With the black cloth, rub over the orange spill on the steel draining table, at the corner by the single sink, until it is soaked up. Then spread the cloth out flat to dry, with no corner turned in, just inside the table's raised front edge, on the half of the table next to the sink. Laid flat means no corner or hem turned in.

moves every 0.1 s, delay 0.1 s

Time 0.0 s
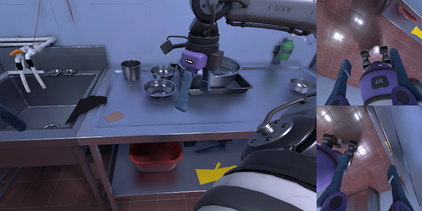C536 R524558338500600500567500574100e602513326 L425553296500600500567500574100e391510224

hold
R499500500
R496500499499502502500
R490501498496504505500
R483501497493506508500
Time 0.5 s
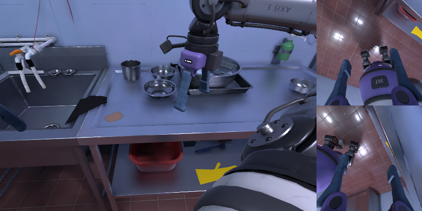C536 R522558338497600497569504572100e602514327 L425553296500600500567500574100e391510224

R476500497491509512500
R470498496488512514500
R465495494484515516500
R459491495480517518500
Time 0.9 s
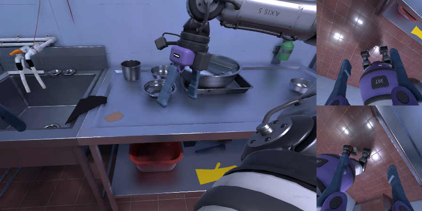C536 R509558336475595482577531556100e600520332 L425553296500600500567500574100e391510224

R454485496475520520500
R451479499470523520500
R449473504465525520500e488533517
R449466510459526519500e486538517
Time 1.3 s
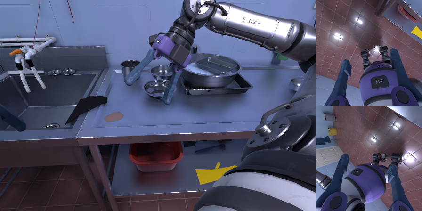C536 R488549335439569460573568506100e596533339 L425553296500600500567500574100e391510224

R451461519452526518500
R453459531446526517500
R457460545440525515500
R463464559434523514500
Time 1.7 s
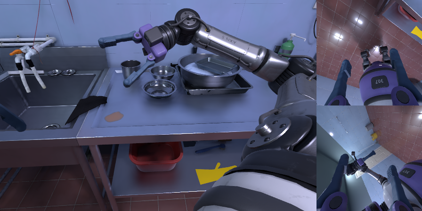C536 R468532348411513456544554428100e587552346 L425553296500600500567500574100e391510224

R469473571430521514500
R474485582428518514500
R477498588428515514500
R479511589429513515500
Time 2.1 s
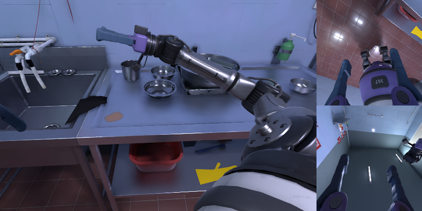C536 R456524383406465497518462409100e574569348 L425553296500600500567500574100e391510224

R479523584431511515500
R475533575433510514500
R471540563437509513500
R466545549440508511500
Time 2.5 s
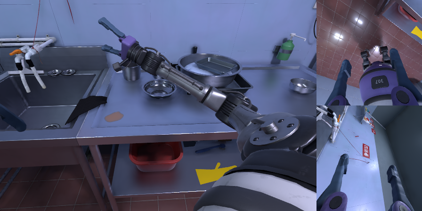C536 R445538416418469547525405480100e556579350 L425553296500600500567500574100e391510224

R462548535443508508500
R460548522446508505500e452495505
R460549511449508503500e453488505
R464547503452510500500e455483503
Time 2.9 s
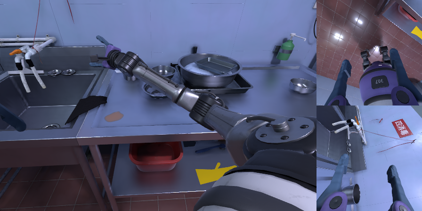C536 R428559427426510566536423552100e535577352 L425553296500600500567500574100e392510224

R470545497454511497500e456481500
R479542493458513495500e459479499
R488539491463514493500e463478498
R496533491469514492500e468479497
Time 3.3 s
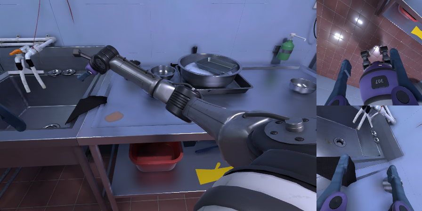C536 R418578425440555558546465581100e517569352 L425553296500600500567500574100e392510224

R502527490474513492500e474480497
R505522490477513491500e476480495
R507517489480512492500e478482495
R508513487483511493500e482485496
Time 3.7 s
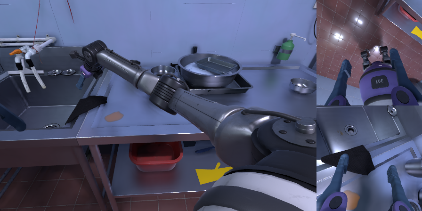C536 R420589420458580544560488579100e507561350 L425553296500600500567500574100e392510224

R508510488485510493500e485484495
R507508488487509493500
R506505489489507494500
R506503490491506496500
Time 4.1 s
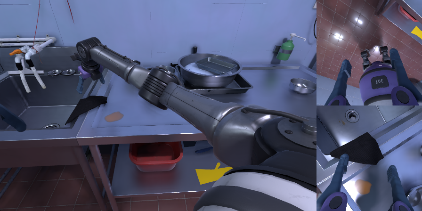C536 R423592415472591531569497572100e500555348 L425553296500600500567500574100e392510224

R505501492493505497500
R503501494495503497500
R501500496
R501501498499501499500
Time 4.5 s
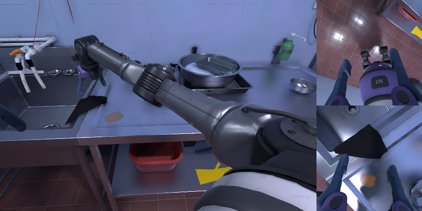C536 R424593412476594525573500568100e498553347 L425553296500600500567500574100e392510224

R501501501
hold
hold
R499506501502499502490
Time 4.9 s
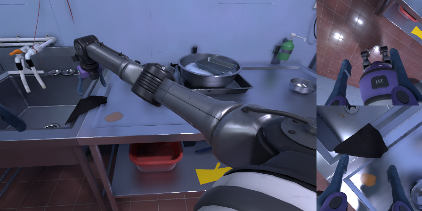C536 R425593412477594525573500568100e497552347 L425553296500600500567500574100e391510224

R496514503503498503467
R494525505504497504500
R491531505506496506460
R491535506507496507476
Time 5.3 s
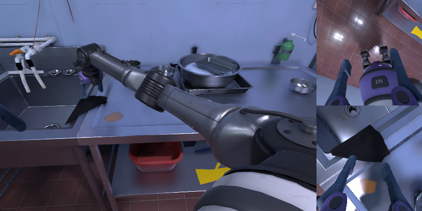C536 R422603414470591530570500571053e500560347 L425553296500600500567500574100e392510224

R491535507507496507479
R492528506505497506500
R494519503504498504500
R497509502
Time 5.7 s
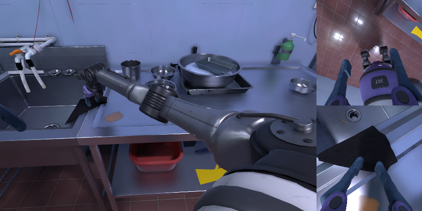C536 R419615416461585535567500574032e501567345 L425553296500600500567500574100e392510224

hold
R500499500500500501500
hold
hold
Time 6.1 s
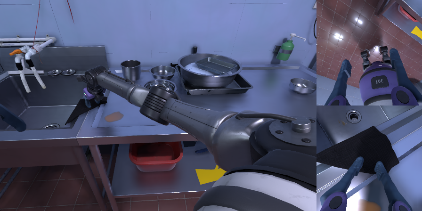C536 R419616416460584536567500574032e502568345 L425553296500600500567500574100e391510224

R500500500
R500502500
R500505500
R500506500
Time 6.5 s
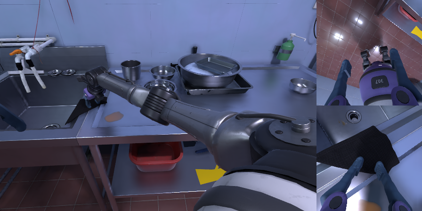C536 R419617416460584536567500574032e502568345 L425553296500600500567500574100e391510224

R500506500
R500500500
hold
hold
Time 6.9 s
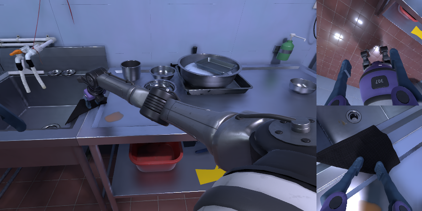C536 R419617416460584536567500574032e502568345 L425553296500600500567500574100e391510224

hold
hold
hold
R501501500500500499491
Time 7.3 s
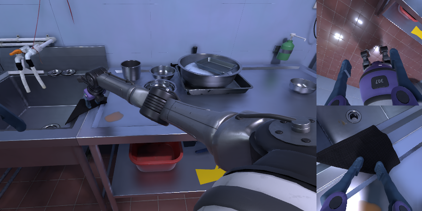C536 R418617416460584536567500574032e502568345 L425553296500600500567500574100e391510224

R503501499499500499490
R503501499499500500490
R503501500
R503502500
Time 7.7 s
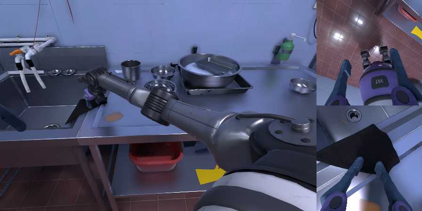C536 R420617416460585535567500574032e503569345 L425553296500600500567500574100e391510224

R503502500
R503502499500500500490
R503502499500500500490
R503502499500500499490
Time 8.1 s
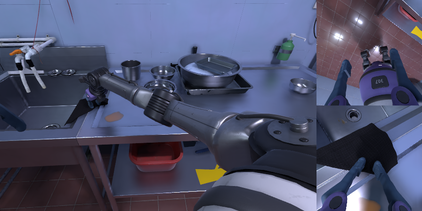C536 R421617416460585535567500574019e505570346 L425553296500600500567500574100e391510224

R504501500500500499491
R510499499500500500494
R517496498
R522498499
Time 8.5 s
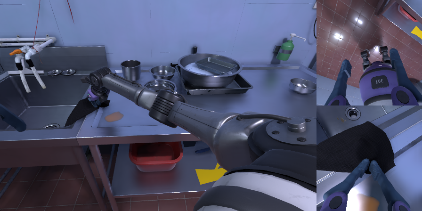C536 R425616415461585536567500574002e511573347 L425553296500600500567500574100e391510224

R524502500
R525505500
R525505501
R522505501
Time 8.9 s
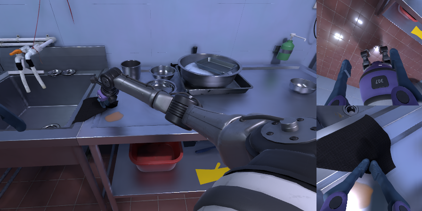C536 R436618415461585536567500574002e523578349 L425553296500600500567500574100e391510224

R517504501500500500514
R510502500
R503500500500500500528
R500499500
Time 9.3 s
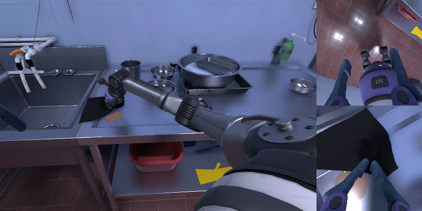C536 R441619415461585536567500574026e528579350 L425553296500600500567500574100e391510224

R499496500499501500505
R498492500499503501500
R496489500499507501500
R493486501499511502500
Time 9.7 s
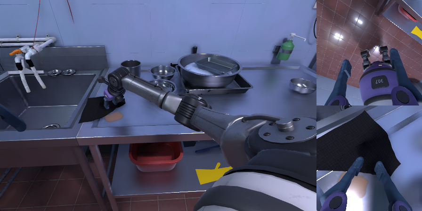C536 R440616415462585537571501570031e527578350 L425553296500600500567500574100e391510224

R490484501499514503500
R490488502499515503500
R491493503498516503503
R489496504498516504500
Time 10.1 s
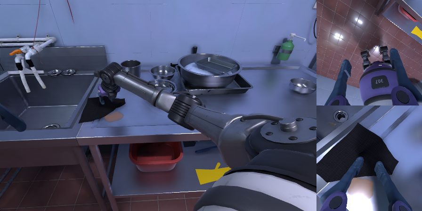C536 R436611416467584543585506553032e521577349 L425553296500600500567500574100e391510224

R488497504498516504500
R489498503498516503500
R489498503499516503500
R488498504499516503500
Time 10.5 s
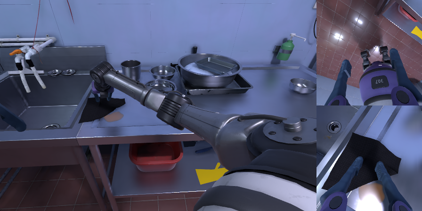C536 R431610418474584548595513530034e511574347 L425553296500600500567500574100e391510224

R488498503498516503500
R490498503498514503500
R492498502499512503500
R494499502500509502500
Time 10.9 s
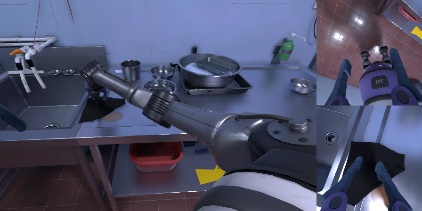C536 R427609419481584551598518508034e502569344 L425553296500600500567500574100e391510224

R496499501500505501500
hold
hold
R500500501500500500500
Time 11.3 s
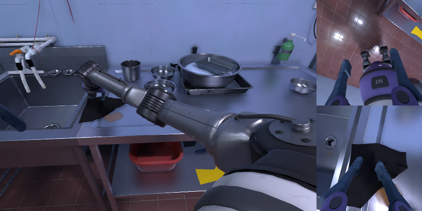C536 R426609420482584551598518504034e500568344 L425553296500600500567500574100e391510224

hold
hold
R501507502500500500497
R502515504500500500496
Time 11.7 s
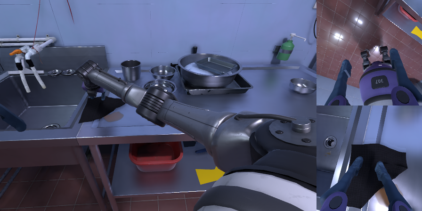C536 R426610420482584551598518504034e499568343 L425553296500600500567500574100e391510224

R502518504
R502516504
R502509502
hold
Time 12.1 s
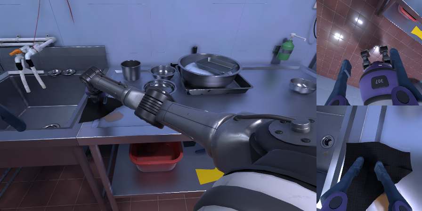C536 R427616422482584551598518504030e498569342 L425553296500600500567500574100e391510224

hold
R500500500500500500489
hold
R500501500
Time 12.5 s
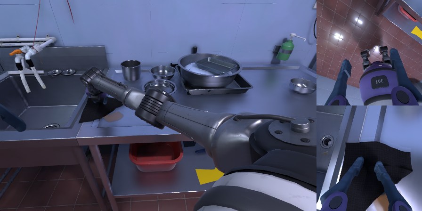C536 R427616422482584551598518504019e498569343 L425553296500600500567500574100e391510224

hold
R500500500500500500490
R500500500
R500501500
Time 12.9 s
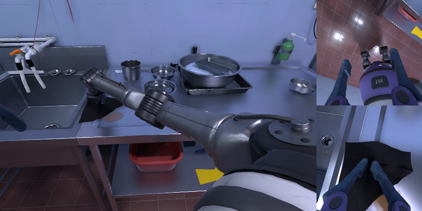C536 R427616422482584551598518504009e498569342 L425553296500600500567500574100e391510224

hold
hold
R500500500500500500491
hold
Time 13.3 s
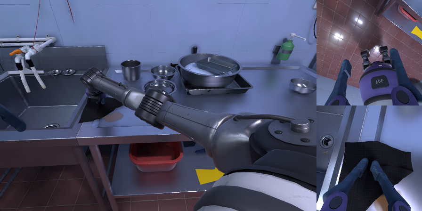C536 R427617422482584551598518504000e498569342 L425553296500600500567500574100e391510224

hold
R500501500
R500500500
R502496499
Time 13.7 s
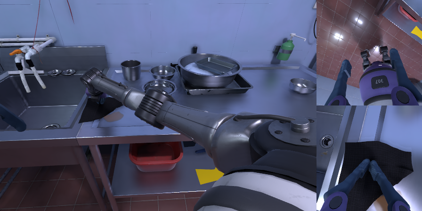C536 R427617422482584551598518504000e498569342 L425553296500600500567500574100e391510224

R505492497
R508489495
R509486494e518506508
R508488495
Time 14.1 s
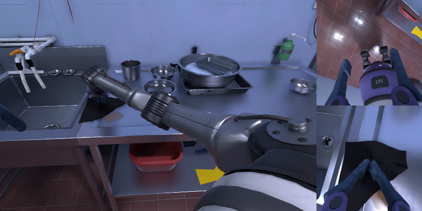C536 R430612420482584552598519504000e505572345 L425553296500600500567500574100e391510224

R506492496
R503496498
hold
hold
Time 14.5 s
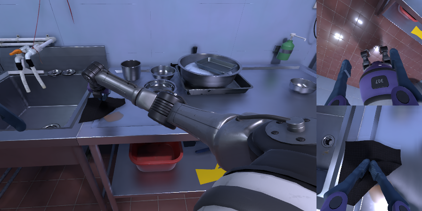C536 R431610419482584551598518504000e507573346 L425553296500600500567500574100e391510224

hold
hold
hold
hold
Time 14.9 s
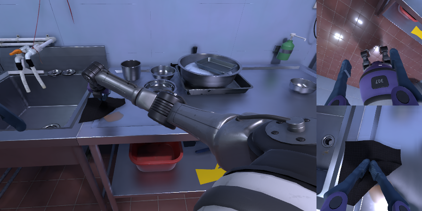C536 R431610419482584551598518504000e507573346 L425553296500600500567500574100e391510224

hold
hold
hold
hold
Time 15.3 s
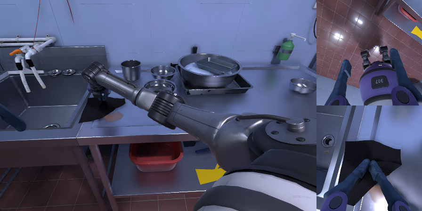C536 R431610419482584551598518504000e507573346 L425553296500600500567500574100e391510224

hold
hold
hold
hold
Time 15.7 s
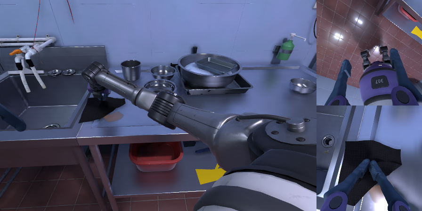C536 R431610419482584551598518504000e507573346 L425553296500600500567500574100e391510224

hold
hold
hold
hold
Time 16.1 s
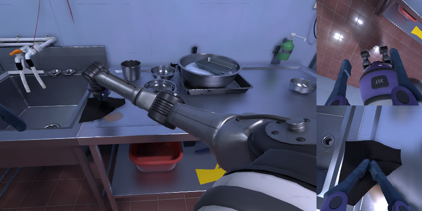C536 R431610419482584551598518504000e507573346 L425553296500600500567500574100e391510224

R504498498499502502500
R508497494497504504500
R515495490495507506500
R521494486493509507500
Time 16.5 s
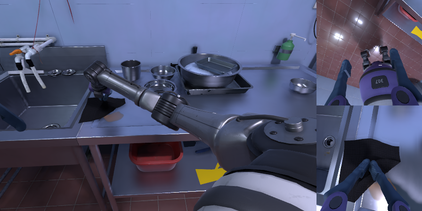C536 R435608416480585549597524497000e512576347 L425553296500600500567500574100e391510224

R526496483492511508500
R529499481491512510500
R531503479491511510500
R531506479491511509500e537518497
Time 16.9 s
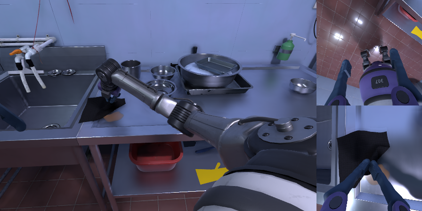C536 R447607408476587542591536477000e527584347 L425553296500600500567500574100e391510224

R529511480491512509500
R527514482491512510500
R524515484492510509500
R521515487493509507500
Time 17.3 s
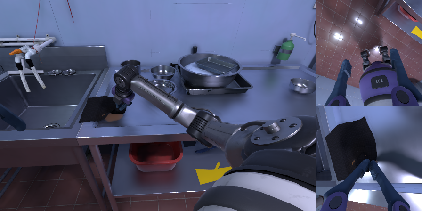C536 R459612400469588536579544458000e541592343 L425553296500600500567500574100e391510224

R517515488494507506500
R515514489495506505500
R513512491496505504500
R510509494497504503512
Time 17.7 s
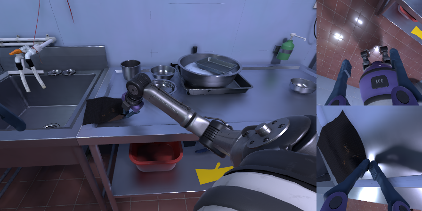C536 R466618395466588532571547447000e550597338 L425553296500600500567500574100e391510224

R506504496
R503500498499501500521
R503497498
R503495498500500500507
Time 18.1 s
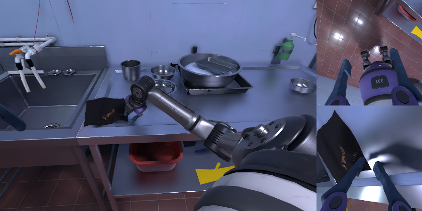C536 R468619393465588531569547445024e552598337 L425553296500600500567500574100e392510224

R502494498498502500500
R501493499495505501512
R500490500492509502500
R499488501491511501509
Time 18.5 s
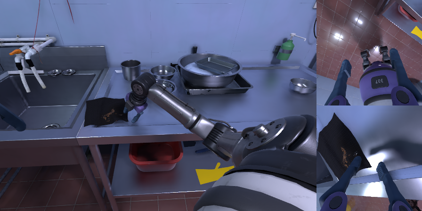C536 R469615393466590528563544436043e550597338 L425553296500600500567500574100e391510224

R495489503490512501500
R490493505489513502506
R486499509489513502500
R483502512490513502505
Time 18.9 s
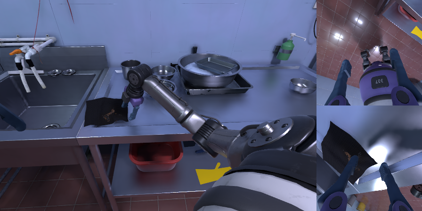C536 R465613395468593519549533419058e540595340 L425553296500600500567500574100e391510224

R481503512490512502500
R481504512490512502506
R482504512490513502500
R481504512490513502506
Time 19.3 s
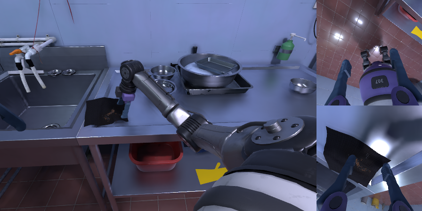C536 R457614401468594510531520407069e527591342 L425553296500600500567500574100e392510224

R481504512490513502500
R482503512490512502504
R483503511491511502500
R485503510492510502500
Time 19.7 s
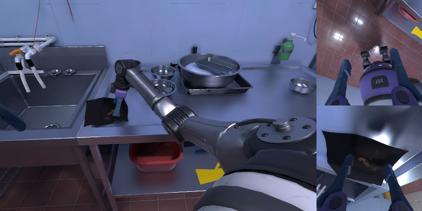C536 R449616406467594501513505401079e515582344 L425553296500600500567500574100e392510224

R490502507495507501500
R495500504498504500500
hold
R499500500
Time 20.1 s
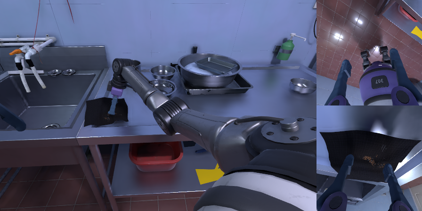C536 R446616408466594498505500400079e511578345 L425553296500600500567500574100e391510224

R500501500500500501500
hold
R500500500500500500500
R500501500
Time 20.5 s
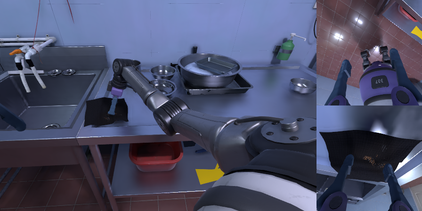C536 R445616408465594498505500400079e511578345 L425553296500600500567500574100e391510224

R500507500
R500513500
R500513500
R498509500
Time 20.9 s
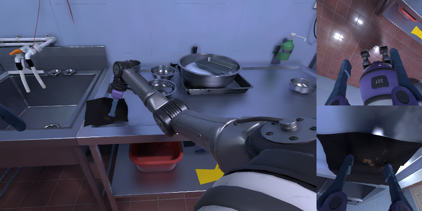C536 R446621408466594498505500400079e511579345 L425553296500600500567500574100e392510224

R490505503
R483504506
R487504509
R498504511
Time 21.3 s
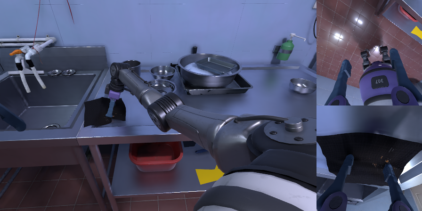C536 R441621410465594498506500400079e505571346 L425553296500600500567500574100e392510224

R513504511
R523504508
R526504501
R522504495
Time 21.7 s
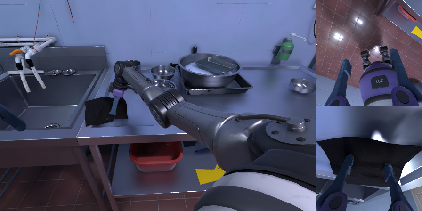C536 R448621413465594498505500400079e511574347 L425553296500600500567500574100e391510224

R511504490
R498504488e507512496
R485504490
R478504495
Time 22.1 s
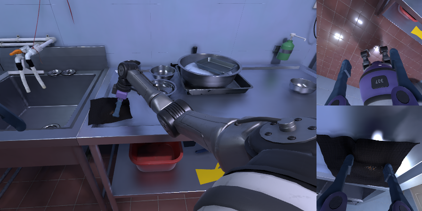C536 R448621409465594498505500400079e513579345 L425553296500600500567500574100e391510224

R478504502
R483504508
R496504511
R509504511
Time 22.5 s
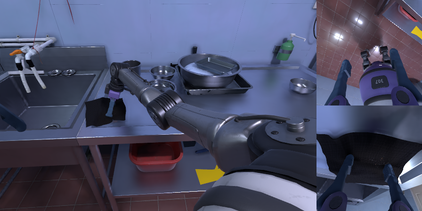C536 R441621411466594498506500400079e506570347 L425553296500600500567500574100e391510224

R521504509
R526504503
R523504496
R514504490
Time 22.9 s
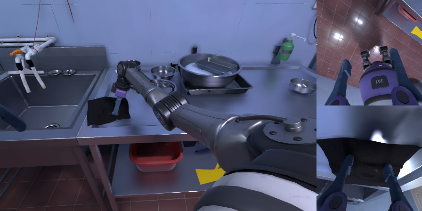C536 R450621412465594498505500400079e513577347 L425553296500600500567500574100e391510224

R500504489
R488504490
R479504494
R476504500
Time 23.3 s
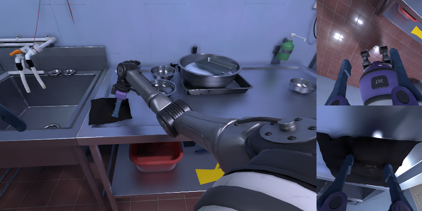C536 R446621409465594498505500400079e512579345 L425553296500600500567500574100e391510224

R482504507
R493504511
R508504511
R519504509
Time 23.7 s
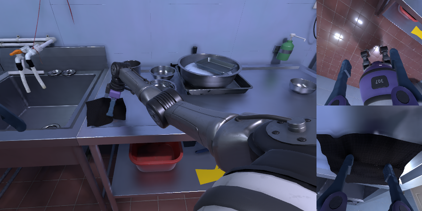C536 R443621412465594498506500400079e507571347 L425553296500600500567500574100e392510224

R525504504
R525504497
R515504491
R503504489
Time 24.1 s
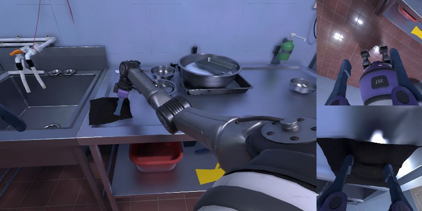C536 R452621412465594499505500400078e515579346 L425553296500600500567500574100e391510224

R490504490
R480504492
R476504499
R480504506
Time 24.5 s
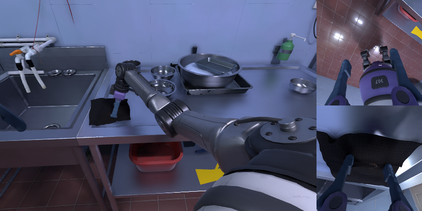C536 R445621409466594498505500400079e510577345 L425553296500600500567500574100e391510224

R492504510
R505504511
R517504510
R525504505
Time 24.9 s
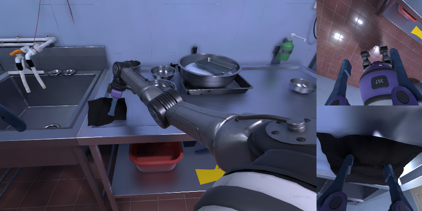C536 R446621413465594498506500400079e508572347 L425553296500600500567500574100e391510224

R524504499
R519503494
R512500494
R505496497
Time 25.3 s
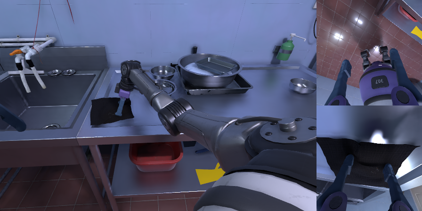C536 R453621411465594498505500400079e516580346 L425553296500600500567500574100e391510224

R504489501500499499500e505496504
R506484502500498498500
R508489502501495493500
R508496502502492488496
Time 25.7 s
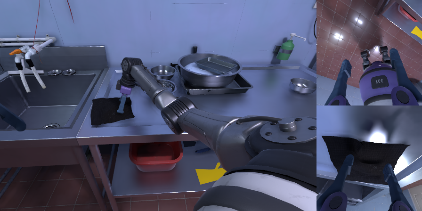C536 R456616412470595498509500400079e517577348 L425553296500600500567500574100e391510224

R508500502503490486500
R509501502503490486494
R509501503502491487500
R508501503502491489500
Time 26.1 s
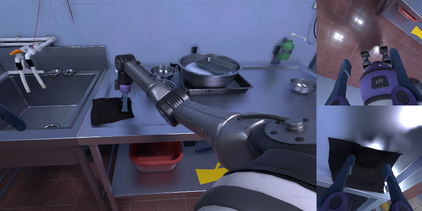C536 R460616413491600498524501403072e512570349 L425553296500600500567500574100e391510224

R506501502502493492500
R504501501501496495500
R502500501
R500500500500500499500
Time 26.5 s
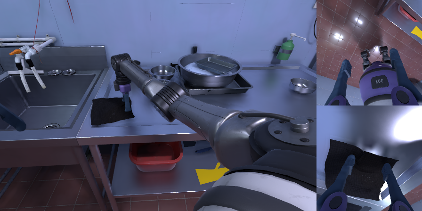C536 R462617413499600500531500405072e509567349 L425553296500600500567500574100e391510224

hold
hold
R500502502500501503500
R500504504499502506500
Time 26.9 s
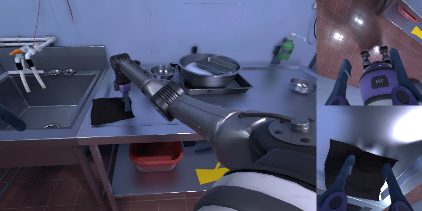C536 R461617414498600500530500405072e510567349 L425553296500600500567500574100e392510224

R500506506497504509500
R500507507496505512500
R500506506497504512500
R501506505498503509500
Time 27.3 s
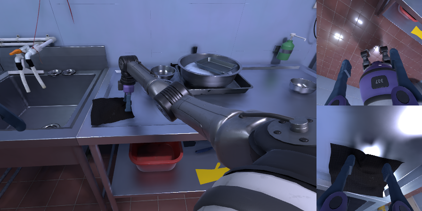C536 R461620416482598496524500403072e513568350 L425553296500600500567500574100e391510224

R500506503499502505500
R500507501500501502508
R502505500500501500500
R506505499500501498515
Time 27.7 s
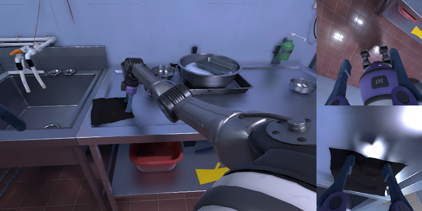C536 R462621417477597495522500402080e514569351 L425553296500600500567500574100e391510224

R511505498501502497500
R516504498501504496506
R520505497501505494500
R523505496501505494500
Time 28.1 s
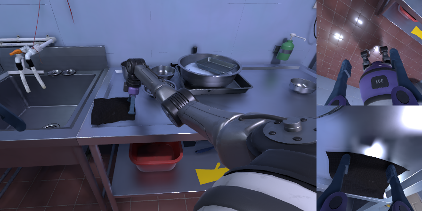C536 R468622416483598497517500401094e519575350 L425553296500600500567500574100e391510224

R526505495501505493500
R527505495501506493500
R526505495501506493500
R525505495501505493500
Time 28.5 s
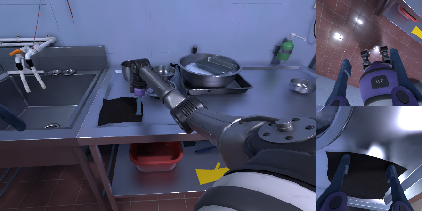C536 R478622414492600499508500400094e527581349 L425553296500600500567500574100e391510224

R522505495500504494500
R518505496500504495500
R513504498500503496500
R509504498
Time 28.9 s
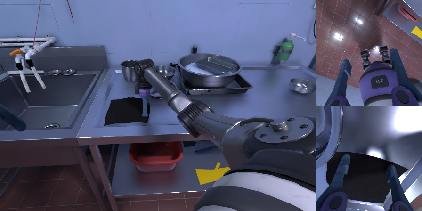C536 R486622413498600500502500400094e531583348 L425553296500600500567500574100e391510224

R505504499
R503504499500500499500
hold
hold
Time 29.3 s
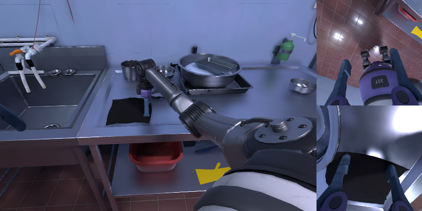C536 R487622412499600500502500400094e532584348 L425553296500600500567500574100e392510224

R501494498e504497502
R501483495
R502470487
R505463478500498500500
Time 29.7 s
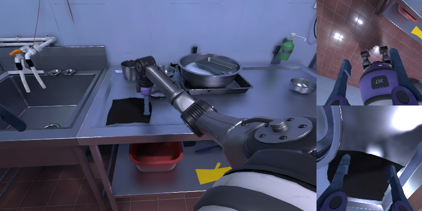C536 R487615409500600500502500400094e535583349 L425553296500600500567500574100e391510224

R512462474500492500500e533492506
R519465472500486500500e551478512
R523469471499484499500e552473510
R521473473498485499500e542474506
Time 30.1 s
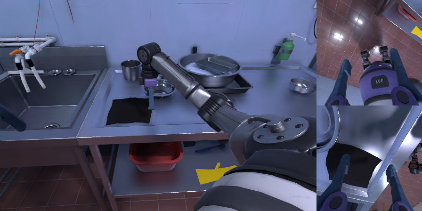C536 R494599397500600501519501402094e552576352 L425553296500600500567500574100e391510224

R516481481498489500500e529480503
R510488488499493500500e518488501
R505494494
R501498498499499500500
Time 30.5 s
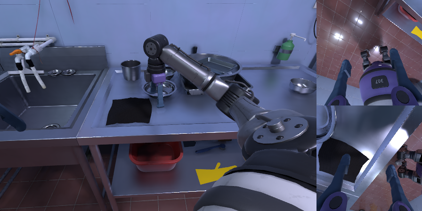C536 R499593391500600501531501405094e561570353 L425553296500600500567500574100e391510224

R500500500
hold
hold
hold
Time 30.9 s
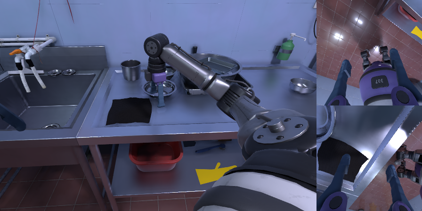C536 R499593391500600500531500405094e561570353 L425553296500600500567500574100e391510224

hold
hold
hold
hold
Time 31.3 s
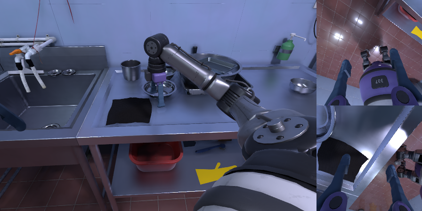C536 R499593391500600500531500405094e561570353 L425553296500600500567500574100e391510224

hold
hold
hold
hold
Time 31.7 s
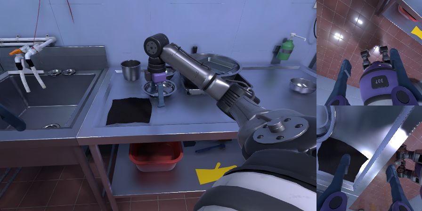C536 R499593391500600500531500405094e561570353 L425553296500600500567500574100e391510224

hold
hold
hold
hold
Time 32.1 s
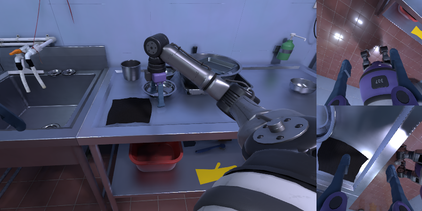C536 R499593391500600500531500405094e561570353 L425553296500600500567500574100e391510224

done
